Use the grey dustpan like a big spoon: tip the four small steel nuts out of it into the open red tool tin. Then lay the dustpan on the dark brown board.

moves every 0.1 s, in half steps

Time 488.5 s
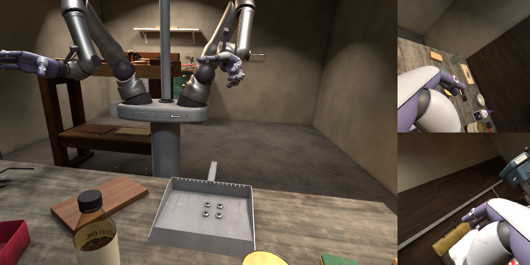C519 R361512420519517403409467476106t516488636i528615637m505616638r482616634 L508508431435514426426469559106t517512636i528385637m505384638r482384634

Li500501500r500501500
L501502497504506501500t500494501i499506501m500506500r501506500
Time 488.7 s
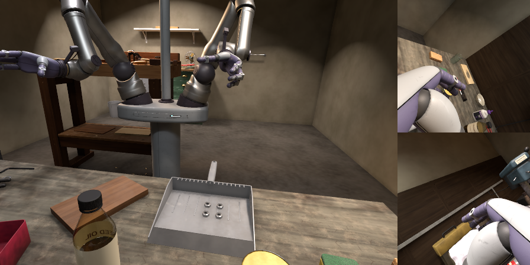C519 R361512420519517403409467476106t516488636i528615637m505616638r482616634 L508508431434515426426468560106t517512636i528386637m505384638r482384634

L503504497513514500500t500489501i499511501m500512500r501512500
L509510495523514498500t500489501i499513500m500512500r501512500
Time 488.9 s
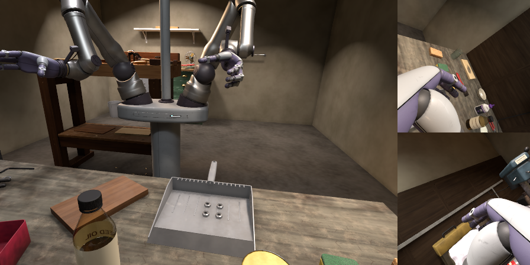C519 R361512420519517403409467476106t516488636i528615637m505616638r482616634 L508508431431517430429466562100t517507637i528391638m505390638r483390634

L514518493530510494500t500488500i499511500m500512500r501512500
L514522491534502488500t500489500i499510500m500512500r501512500
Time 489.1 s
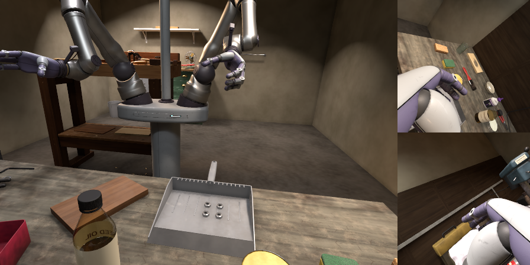C519 R361512420519517403409467476106t516488636i528615637m505616638r482616634 L509511430429526435431461560085t517500637i527399638m506397638r484397634

L507518489536496487500t500489500i499512500m500512500r501512500
L497516491531492487500t500488500i499511500m500512500r501512500
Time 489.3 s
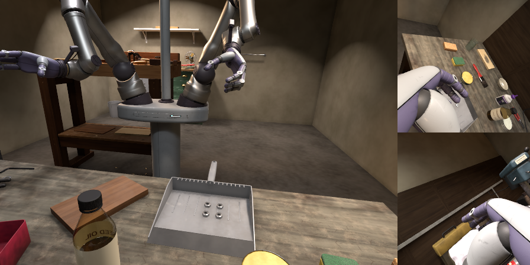C519 R361512420519517403409467476106t516488636i528615637m506616638r482616634 L510513429431538439428456554071t517493637i526405638m506405638r484405634

L497514491525490487500t500489500i499511500m500512500r501512500
L490520491524488485500t500490500i500505500m500505500r500505500
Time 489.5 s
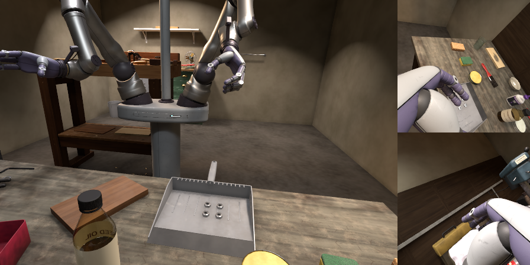C519 R361512420519517403409467476106t516488636i528615637m505616638r482616634 L510515428435547440424455547057t517486637i526412638m505412638r485412634

L487528488523484481500t500498500i500505500m500505500r500505500
L490540482519482476500t500498500r500502500
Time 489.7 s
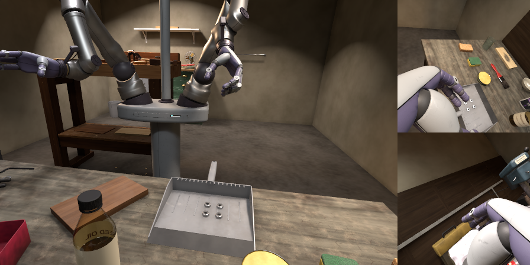C519 R361512420519517403409467476106t516488636i528615637m506616638r482616634 L509518427442556441419457539050t517481637i526415638m506415638r485415634

L492554482516480473500m500502500
L491566480511480471500t500492499i500505499m500503499
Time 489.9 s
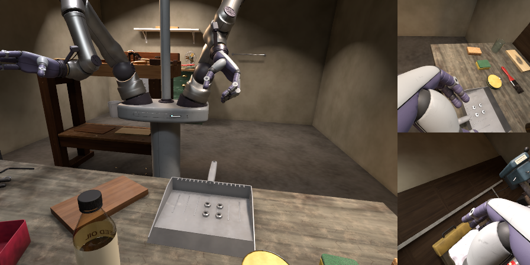C519 R361512420519517403409467476106t516488636i528615637m506616638r482616634 L508526425455567441411465528048t517481637i525417638m505417638r485416634

L490576482505480471500t500499500i500502500m500501500
L488586485498482471500t500499500i500500499
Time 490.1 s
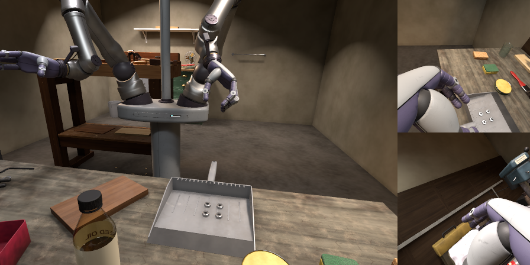C519 R361512420519517403409467476106t516488636i528615637m505616638r482616634 L508535423467572439406475522043t517478637i525419638m506418638r485417634

L488592489495484472500t500502500i500498500m500499500
L487594494492484471500
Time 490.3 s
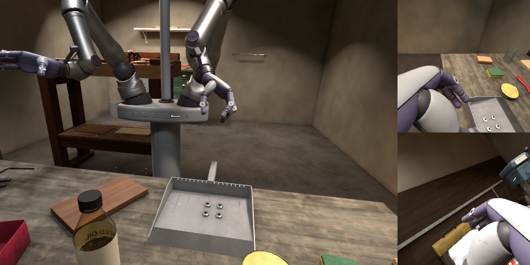C519 R361512420519517403409467476106t516488636i528615637m506616638r482616634 L507542421475573436403482518045t517479637i525418638m505418638r485417634

L488596496488486472500
L490594495486488473500
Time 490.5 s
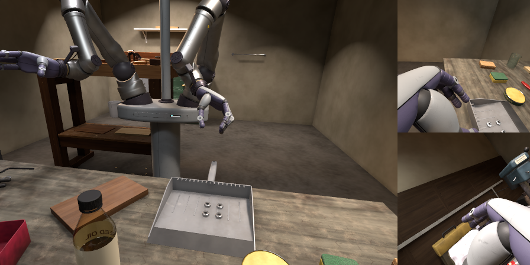C519 R361512420519517403409467476106t516488636i528615637m505616638r482616634 L506554420488571430401496512046t517480637i525417638m506417638r485417634

L493590492484488474500
L496586489483488474500
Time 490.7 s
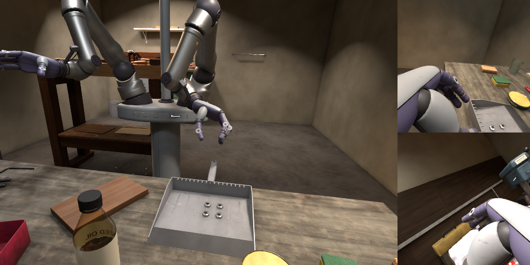C519 R361512420519517403409467476106t516488636i528615637m505616638r482616634 L506563419498567426401506508046t517480637i525417638m505417638r485417634

L499584485483488474500
L500576487484490478500
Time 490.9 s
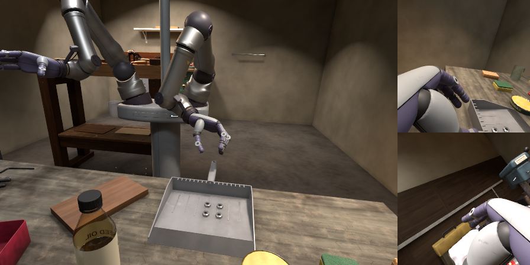C519 R361512420519517403409467476106t516488636i528615637m505616638r482616634 L506572417507562422401516503046t517480637i525417638m506417638r485417634

L499562492488492483500
L501542496492496488500
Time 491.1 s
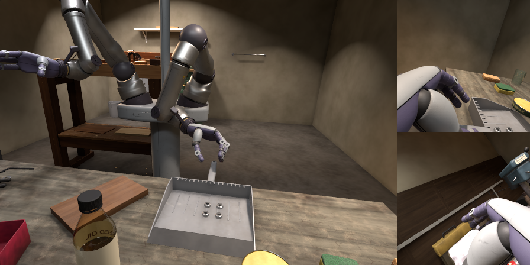C519 R361512420519517403409467476106t516488636i528615637m505616638r482616634 L506577416512559420402520501046t517480637i525417638m506417638r485417634

L502516499496498495500
hold
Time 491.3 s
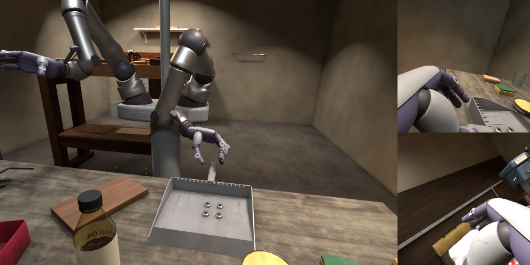C519 R361512420519517403409467476106t516488636i528615637m506616638r482616634 L507579416514557419403523499046t517480637i525417638m506417638r485417634

hold
L499512485t500498500i500502500m500502500r500502500
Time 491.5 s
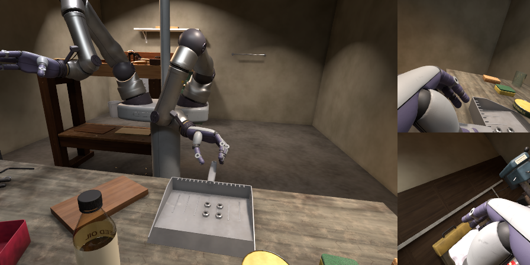C519 R361512420519517403409467476106t516488636i528615637m505616638r482616634 L507579416514557419403523499046t517480637i525417638m505417638r485417634

L498524471498502501500t500495500m500501500r500505500
L496534459496502499500t500498500i500501500m500501500r500502500
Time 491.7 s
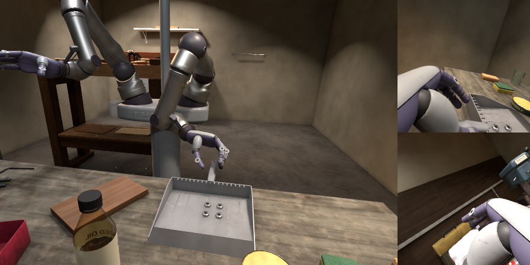C519 R361512420519517403409467476106t516488636i528615637m506616638r482616634 L506582411513556418403522500042t517477637i525419638m505418637r486420634

L497538455496502499500t500498500i500501500r500503500
L500538464t501489498i499506499m500504499
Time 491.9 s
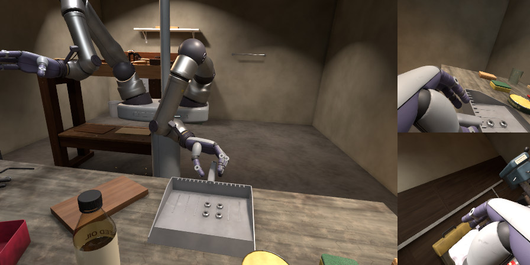C519 R361512420519517403409467476106t516488636i528615637m506616638r482616634 L506587406513555417403523500041t517476637i525419638m506418637r486420634

L503532478498502501500t500499500i500501500m500502500
L505526490t500497500i500502500m500501500
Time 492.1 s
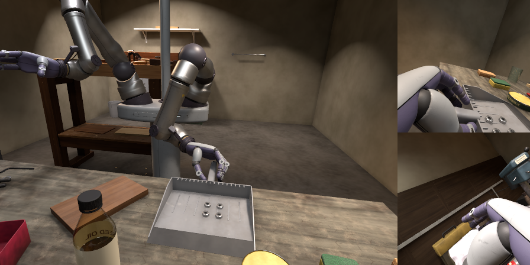C519 R361512420519517403409467476106t516488636i528615637m506616638r482616634 L506590404512554417403522500034t517472636i525422637m505421637r486421634

L503518497t500492499i500505500m500503500
L502510499t500501500i500499500m500499500
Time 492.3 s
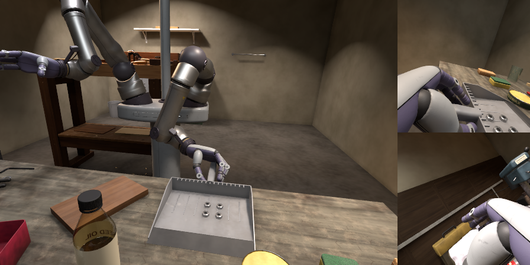C519 R361512420519517403409467476106t516488636i528615637m506616638r482616634 L507592404512554417403522500030t517469636i525424637m506422637r486421634

L500506500t499504501i500499501m500501501
Lt499507501
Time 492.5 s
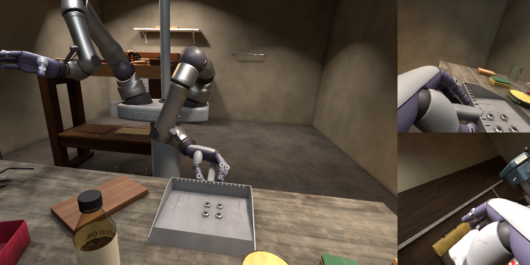C519 R361512420519517403409467476106t516488636i528615637m506616638r482616634 L507592404512555417403523501035t517473637i525422638m506421638r486421634

Lt499500500i500502500m500502500
Lt500492500i499508500m500507500
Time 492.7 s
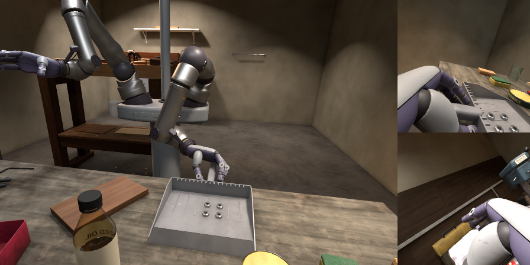C519 R361512420519517403409467476106t516488636i528615637m506616638r482616634 L507592404512555417403523501035t516474637i525423638m505422638r486421634

Lt500489500i499512500m500512500
Lt501494499i500504499m500502499r500501500
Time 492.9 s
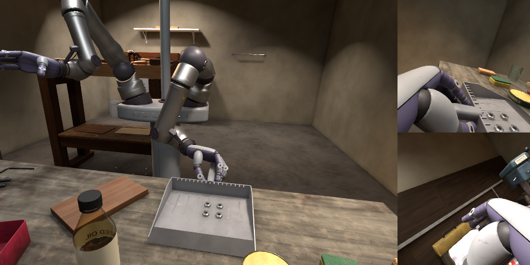C519 R361512420519517403409467476106t516488636i528615637m505616638r482616634 L507592404512555417403523501022t516469637i524431638m506430638r486421634

Lt501486495i500506497m500502498r500503499
Lt502477491i499510495m500502497r500504499
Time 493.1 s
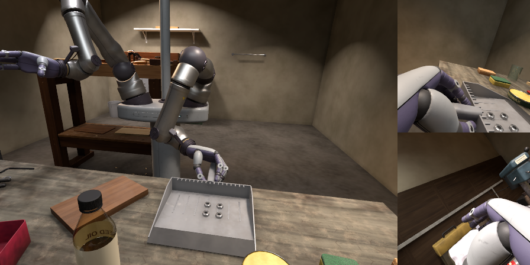C519 R361512420519517403409467476106t516488636i528615637m505616638r482616634 L506592404512555417403522501021t517467636i524430637m506428637r486423634

L500498500t502475491i499512496m500505498r500504499
L500490500494498500500t502477492i499514496m500505499
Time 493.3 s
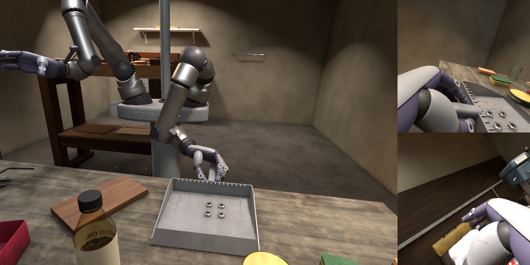C519 R361512420519517403409467476106t516488636i528615637m506616638r482616634 L507592404512555417402522501018t517464635i524429637m506430636r486425633

L500480500490498501500i499516495m500505499r500502500
L501464496487500506500t502478492i499517494m500506498r500502500
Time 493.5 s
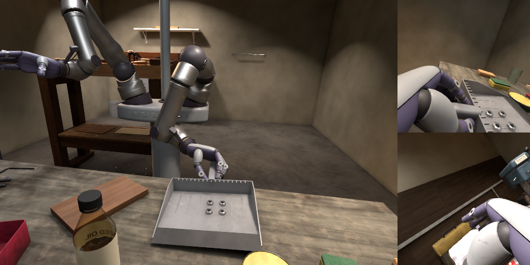C519 R361512420519517403409467476106t516488636i528615637m506616638r482616634 L507589404512552415402521499017t516464635i524430637m505430637r486426633

L500448494488502513500t503477492i499517494m500507498
L499444492491502516500
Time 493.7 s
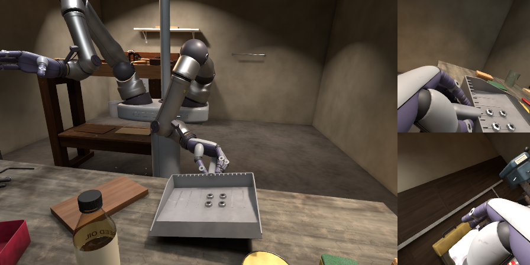C519 R361512420519517403409467476106t516488636i528615637m505616638r482616634 L506583403508549413401515500016t514464635i524431637m505430637r486427633

L499450492495502515500t506476491m500508497r500501500
L500468494
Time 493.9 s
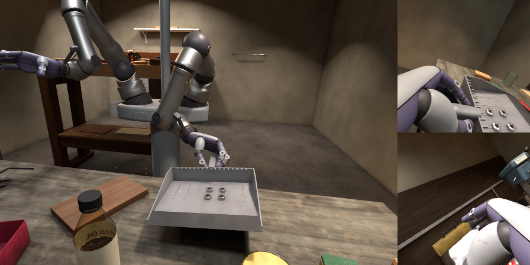C519 R361512420519517403409467476106t516488636i528615637m506616638r482616634 L506578402505549413401511500016t514464636i524431637m505430637r486427633

hold
L500498500498500501500
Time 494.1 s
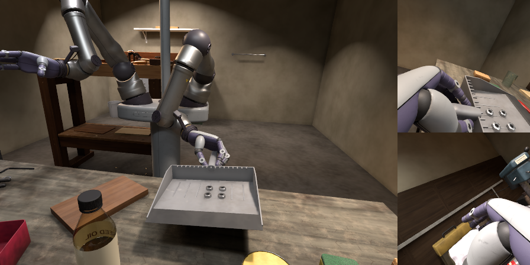C519 R361512420519517403409467476106t516488636i528615637m506616638r482616634 L506578402505549413401511500016t514464636i524431637m505430637r486428633

Lt507477492i499515495
L498498501498502501500
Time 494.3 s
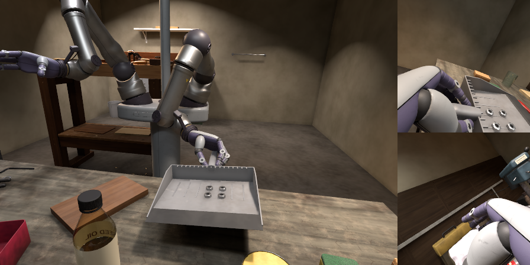C519 R361512420519517403409467476106t516488636i528615637m505616638r482616634 L506578402505549413401510500016t515464636i524431637m505430637r486428633

L489496504498508501500
L475490509500516500500
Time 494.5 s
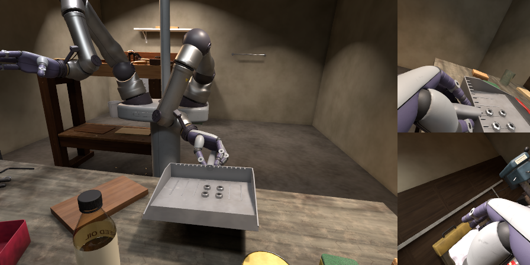C519 R361512420519517403409467476106t516488636i528615637m505616638r482616634 L505578403503549413401510503016t515464636i524431637m506430637r486428633

L460486514502524499500t507478492
L450482515502532499500
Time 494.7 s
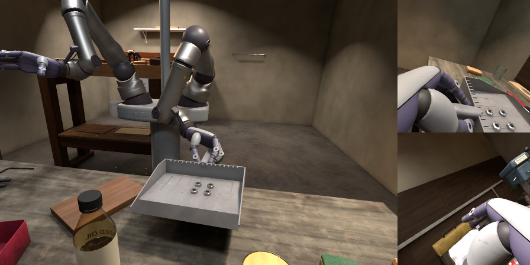C519 R361512420519517403409467476106t516488636i528615637m505616638r482616634 L499576405493551414402510514016t515464636i524431637m505430637r486428633

L444480515503536501500t507479493i499515495
L440480517503538501500
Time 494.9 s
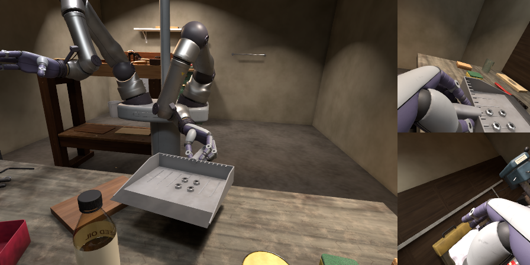C519 R361512420519517403409467476106t516488636i528615637m506616638r482616634 L493574406481552417405510528017t516464636i524431637m506431637r486428633

L437478514503538501500
L436480510503538501500t506480493i499514495m500507497r500501500
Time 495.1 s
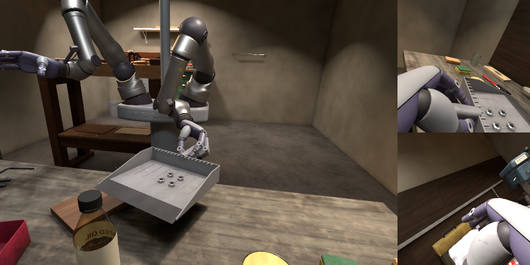C519 R361512420519517403409467476106t516488636i528615637m506616638r482616634 L485572408469553421410509542017t516464636i524431637m506431637r486428633

L435480502502534499500
L433482491504532499500t506481493
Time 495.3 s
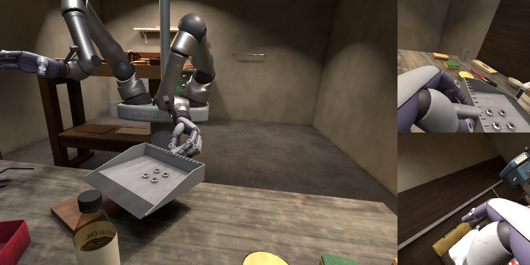C519 R361512420519517403409467476106t516488636i528615637m506616638r482616634 L477570408460555427416509553017t516464636i524431637m505430637r486428633

L432484475504526499500r500501500
L433486460504518499500
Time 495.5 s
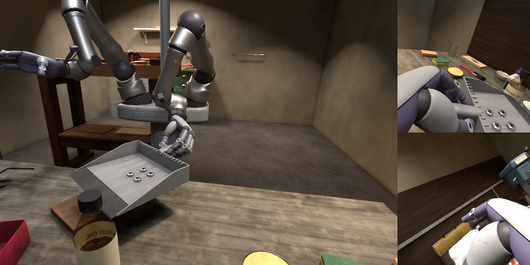C519 R361512420519517403409467476106t516488636i528615637m506616638r482616634 L470569405454557432421509560017t516464636i524431637m505431637r486429633

L431488448503510497500
L432490439502506495500
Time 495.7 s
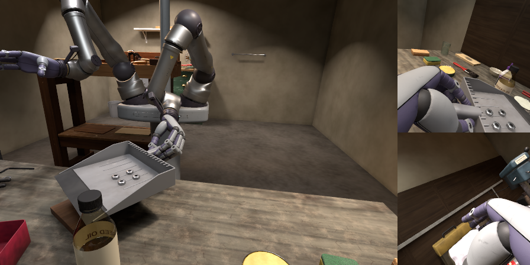C519 R361512420519517403409467476106t516488636i528615637m505616638r482616634 L462568399453559434423509563017t516464636i524431637m506431637r486429633

L431492437504504494500
L433492436505504496500r500501500
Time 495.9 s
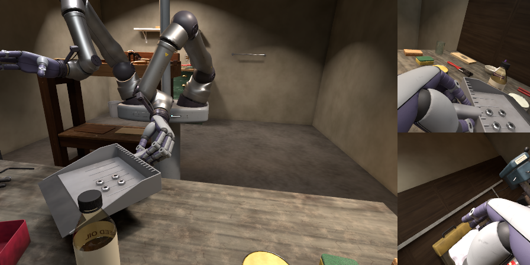C519 R361512420519517403409467476106t516488636i528615637m505616638r482616634 L455567393454562436424510564017t516464636i524431637m506431637r486429633

L434490438503504497500
L441492446503504497500
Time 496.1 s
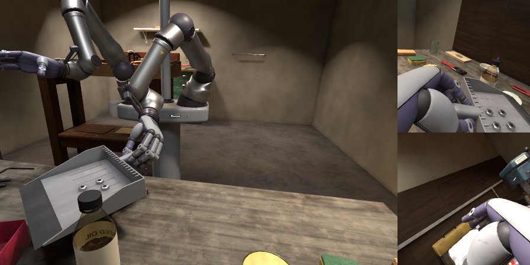C519 R361512420519517403409467476106t516488636i528615637m505616638r482616634 L447567386454564438425510565017t516464636i524431637m505431637r487430633

L453492455501504497500
L463494466
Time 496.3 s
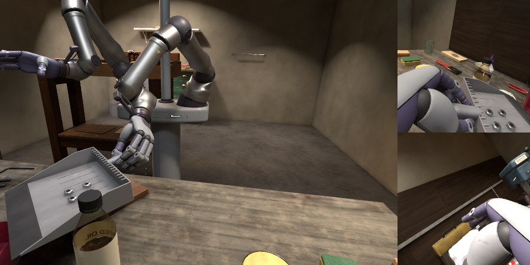C519 R361512420519517403409467476106t516488636i528615637m506616638r482616634 L442566382454565439426510567017t516464636i524431637m506431637r487430633

L481496483500502500500
hold
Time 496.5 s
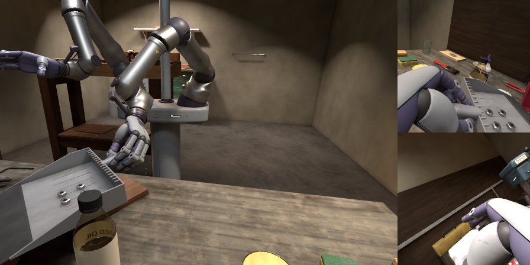C519 R361512420519517403409467476106t516488636i528615637m506616638r482616634 L441566380454565440427510567017t517464636i524431637m506431637r487430633

L502498499
hold
L501496497
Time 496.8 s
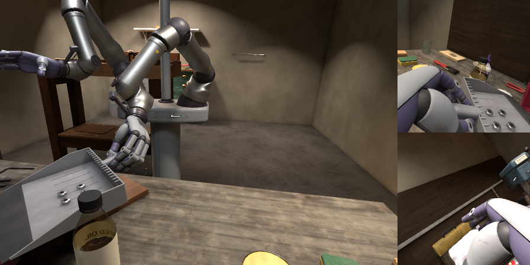C519 R361512420519517403409467476106t516488636i528615637m506616638r482616634 L441566380454565440427510567017t517464636i524431637m505431637r487430633

L506482492504506494500
L507464485510512486500
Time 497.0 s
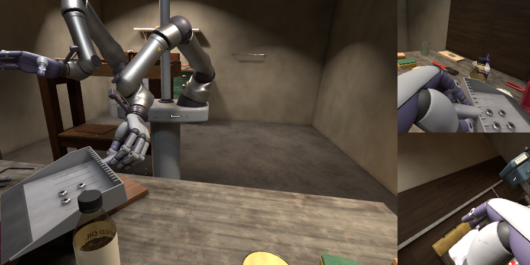C519 R361512420519517403409467476106t516488636i528615637m506616638r482616634 L442564379455569443429511570017t517464636i524431637m505431637r487430633

L495444479514508478500
L479430476518502473500m500508496r500501500
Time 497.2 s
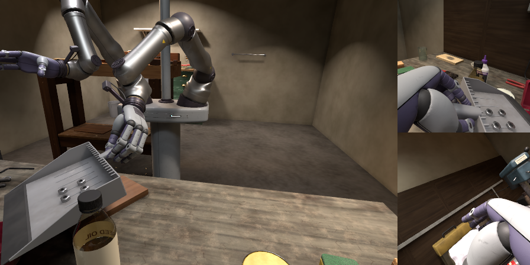C519 R361512420519517403409467476106t516488636i528615637m506616638r482616634 L441558377461576448432514572017t517464636i524431637m506431637r487430633

L465424474520502472500
L463428473522502473500
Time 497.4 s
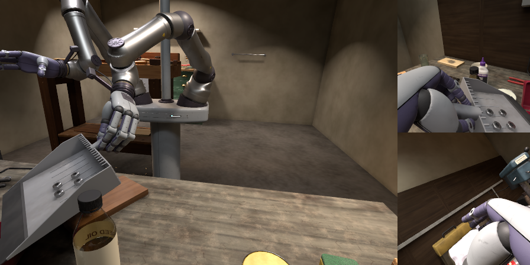C519 R361512420519517403409467476106t516488636i528615637m505616638r482616634 L437550374470584455433515573017t517464636i524431637m506431637r487431633

L460436471522502473500
L462444471519502476500
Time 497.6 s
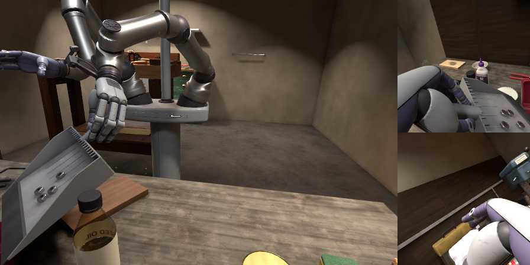C519 R361512420519517403409467476106t516488636i528615637m505616638r482616634 L434544372479590462435516574017t517464636i524431637m506431636r487431633

L470460481513502483500
L487480492
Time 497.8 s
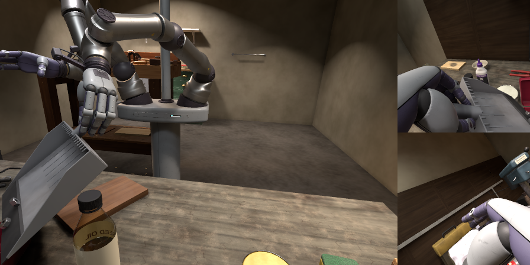C519 R361512420519517403409467476106t516488636i528615637m505616638r482616634 L431540371484593467436516575017t518464636i524431637m506431636r487431633

Lt504480493i499515495r500501500
hold
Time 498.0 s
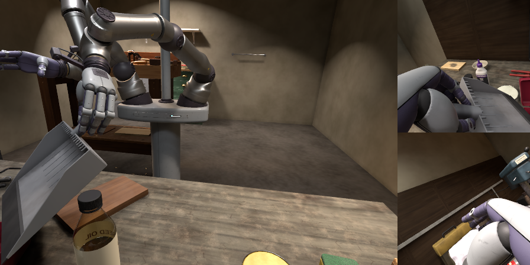C519 R361512420519517403409467476106t516488636i528615637m505616638r482616634 L431540370484593467436516575016t518464636i524431637m505431636r487432633

L499498498
hold
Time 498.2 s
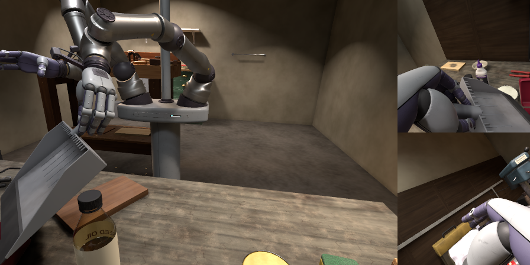C519 R361512420519517403409467476106t516488636i528615637m505616638r482616634 L431540370484593466436516575016t518464636i524431637m505431636r487432633

hold
hold
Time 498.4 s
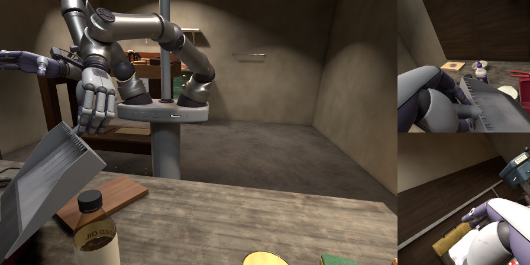C519 R361512420519517403409467476106t516488636i528615637m506616638r482616634 L431540370484593466436516575016t518464636i524431638m505431636r487432633

L501498502
L508504518496500506500
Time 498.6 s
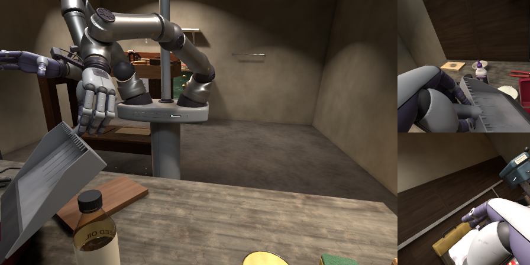C519 R361512420519517403409467476106t516488636i528615637m505616638r482616634 L431540370484593466436516575016t518464636i524431638m506431636r487432633

L515512537493500511500
L524522557488502515500
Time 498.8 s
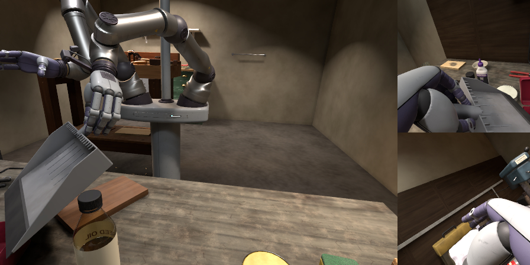C519 R361512420519517403409467476106t516488636i528615637m506616638r482616634 L433542374480591464436516575016t518464636i524431637m506431636r487432633

L531534570485502518500
L535546577483502523500
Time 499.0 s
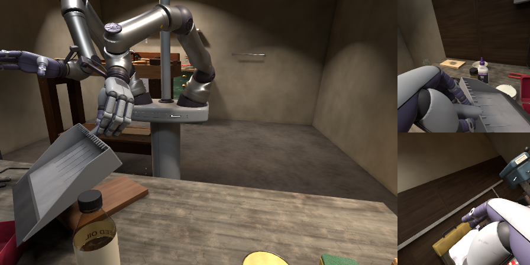C519 R361512420519517403409467476106t516488636i528615637m505616638r482616634 L437546383472586457435516575016t518464636i524431637m506431636r487432633

L535560575481502526500
L536572568481500526500t503481493i499514495r500501500
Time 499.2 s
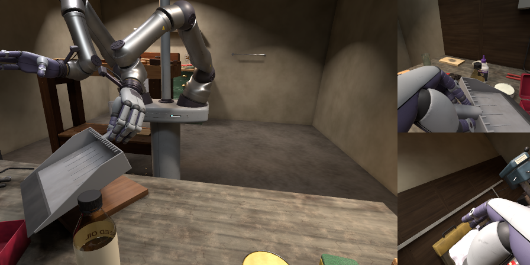C519 R361512420519517403409467476106t516488636i528615637m506616638r482616634 L440553391464580452435515574016t518464636i524431637m506432636r487432633

L536584561480500528500
L533588552480502528500
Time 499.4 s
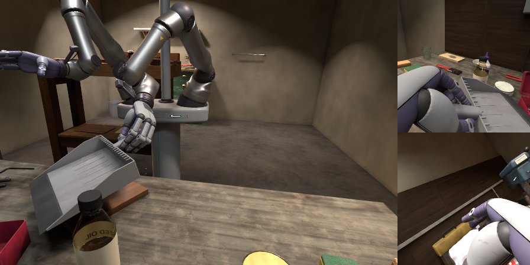C519 R361512420519517403409467476106t516488636i528615637m505616638r482616634 L444562397456573447434513574017t517464636i524431637m506432636r487433633

L524586545479502526500
L518584534483500523500
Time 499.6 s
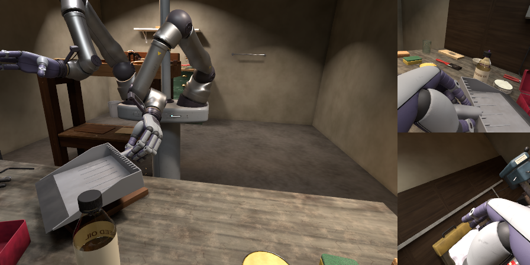C519 R361512420519517403409467476106t516488636i528615637m505616638r482616634 L446572401449565443434512574017t517465636i524431637m506432636r487433633

L512574521487500517500
L505560509491500512500
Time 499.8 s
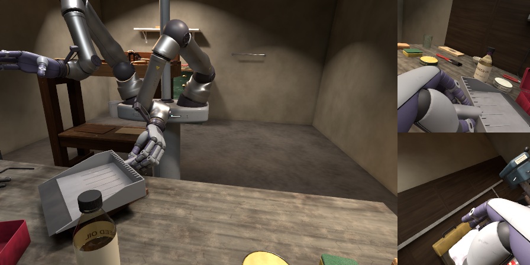C519 R361512420519517403409467476106t516488636i528615637m506616638r482616634 L447579403446560441433512573017t517465636i524431637m505432636r487433633

L498548501
L496536495497498503500
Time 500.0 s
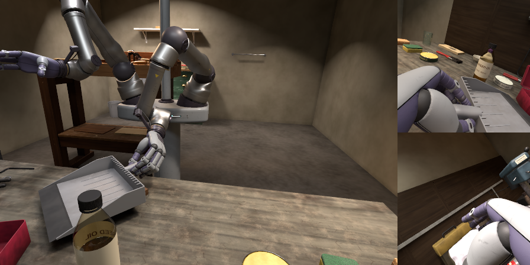C519 R361512420519517403409467476106t516488636i528615637m506616638r482616634 L446584403445559441433511573017t517465636i524431637m506432636r487433633

L498528494t503479493i499514495r500501500
L498516494
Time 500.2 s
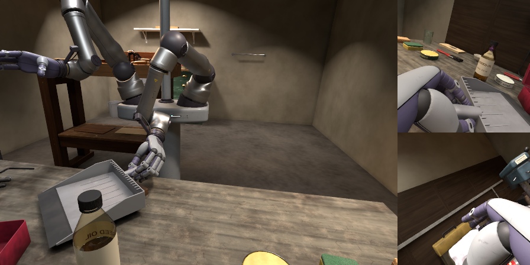C519 R361512420519517403409467476106t516488636i528615637m505616638r482616634 L446586402445558440432512573016t517465636i524431637m505432636r487433633

L499510498
hold
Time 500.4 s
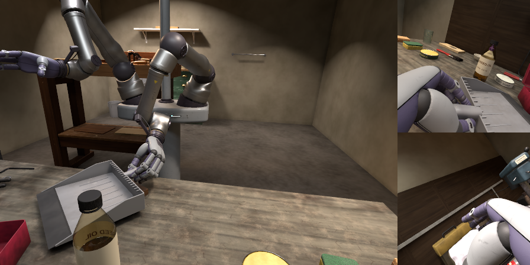C519 R361512420519517403409467476106t516488636i528615637m505616638r482616634 L446587402445558440432512573016t518464636i524431637m506432636r487434633

L500504500
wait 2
L500504500502500499500t501485496i499511497m500505498r500501500
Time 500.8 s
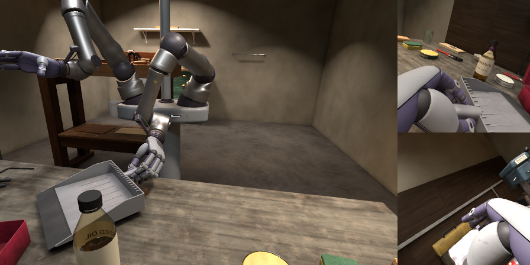C519 R361512420519517403409467476106t516488636i528615637m506616638r482616634 L446587401445558440432512573016t518464636i524431637m505432636r487434633

Lt500495499i500504499m500502499
L501504502t500501500i500499500m500499500r500499500
Lt500501500i500499500m500498500r500498500
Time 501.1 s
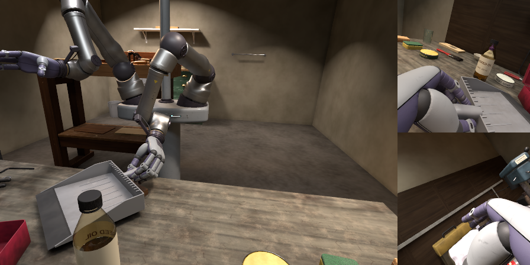C519 R361512420519517403409467476106t516488636i528615637m505616638r482616634 L446587401445558440432511573019t518466637i524430638m505431636r487434633

Lt500502500i500498500m500498500r500497500
Lt500502500i500498500m500498500r500496500
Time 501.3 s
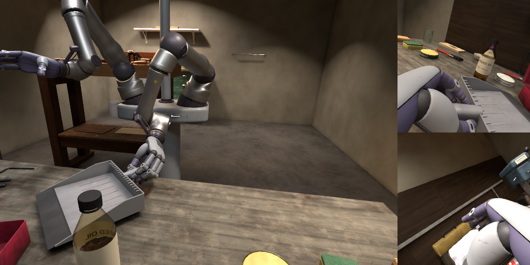C519 R361512420519517403409467476106t516488636i528615637m506616638r482616634 L446587402445558440432511573021t518467637i524429638m505430636r487432633

Lt499507500i501494500m500494501r499492500
Lt499513500i501489500m500488501r499489501
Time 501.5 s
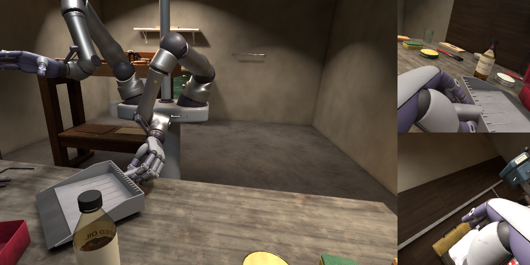C519 R361512420519517403409467476106t516488636i528615637m505616638r482616634 L446587402445558440432511573028t518470637i525425638m505427637r486428633

Lt499513500i501489500m500488501r499488501
Lr499489501
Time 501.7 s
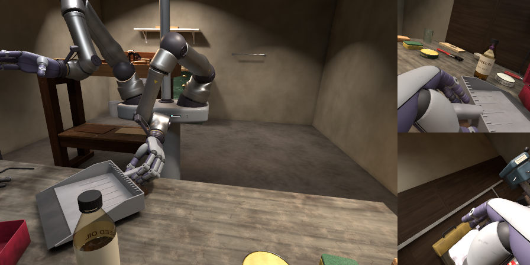C519 R361512420519517403409467476106t516488636i528615637m505616638r482616634 L446587402445559440432511573045t517479637i525418638m506418637r486420634

hold
Lm500498500
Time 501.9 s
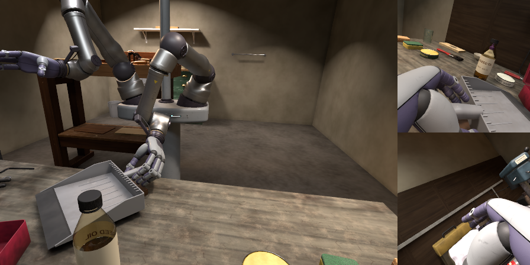C519 R361512420519517403409467476106t516488636i528615637m506616638r482616634 L446587402445559440432511573048t517481637i525416638m506416637r485415634

L500498500
L504492505
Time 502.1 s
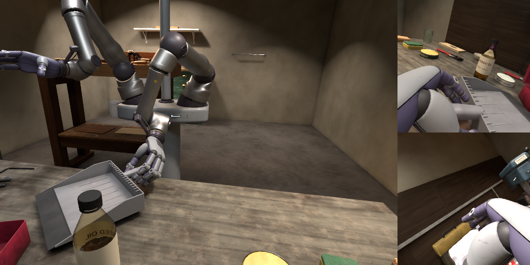C519 R361512420519517403409467476106t516488636i528615637m505616638r482616634 L446587402445559440432511573049t517482637i525416638m506415637r485415634

L510482511
L517468517
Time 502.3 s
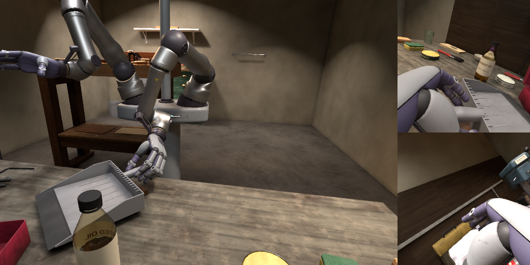C519 R361512420519517403409467476106t516488636i528615637m505616638r482616634 L447586403445558440432511573050t517482637i525416638m505415637r485415634

L518458521
L518444521
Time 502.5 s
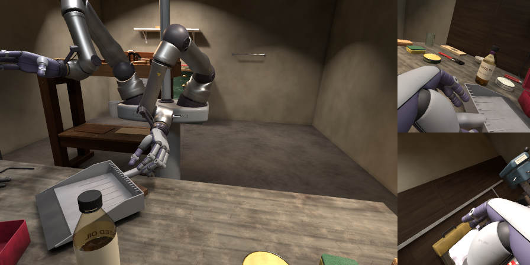C519 R361512420519517403409467476106t516488636i528615637m505616638r482616634 L450579406445558440432511573050t517482637i525416638m505415637r485415634

L517432519
L516424516
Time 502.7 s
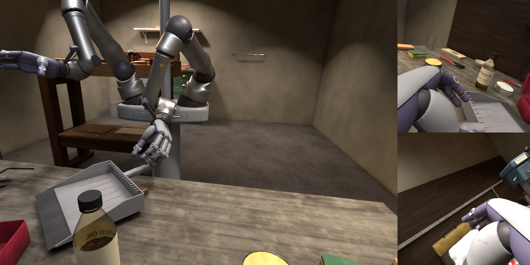C519 R361512420519517403409467476106t516488636i528615637m506616638r482616634 L451574407445558440432511573050t517482637i525416638m505415637r485415634

L513422512
L510434509
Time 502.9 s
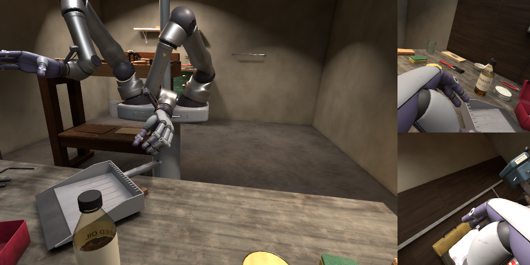C519 R361512420519517403409467476106t516488636i528615637m506616638r482616634 L453563409445558440432511573050t517482637i525416638m505415637r485415634

L506450506
L501474504
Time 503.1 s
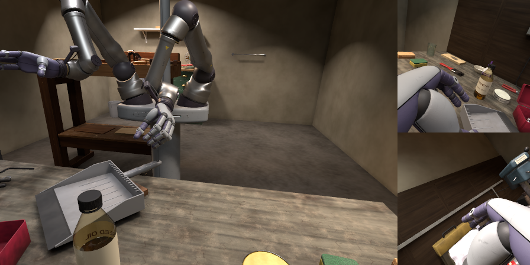C519 R361512420519517403409467476106t516488636i528615637m505616638r482616634 L454559410445558440432511573050t517482637i525416638m506415637r485415634

hold
hold
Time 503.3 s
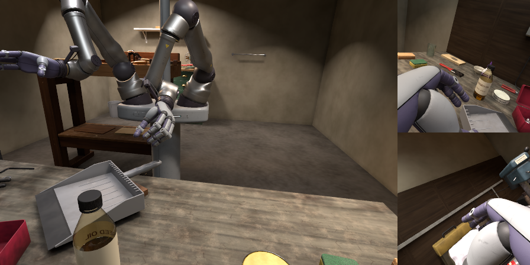C519 R361512420519517403409467476106t516488636i528615637m506616638r482616634 L454558410445558440432511573050t517482637i525416638m506415637r485415634

hold
hold
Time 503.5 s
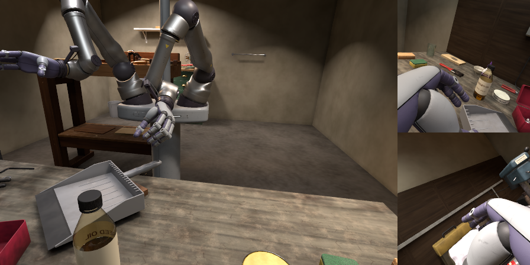C519 R361512420519517403409467476106t516488636i528615637m505616638r482616634 L454558410445558440432511573050t517482637i525416638m506415637r485415634

hold
hold
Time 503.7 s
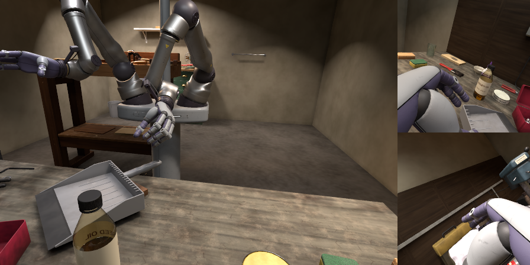C519 R361512420519517403409467476106t516488636i528615637m506616638r482616634 L454558410445558440432511573050t517482637i525416638m505415637r485415634

hold
hold
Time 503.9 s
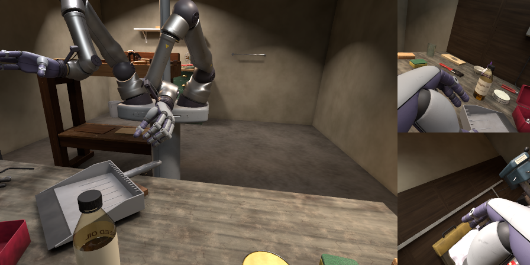C519 R361512420519517403409467476106t516488636i528615637m506616638r482616634 L454558410445558440432511573050t517482637i525416638m506415637r485415634

hold
hold
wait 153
done
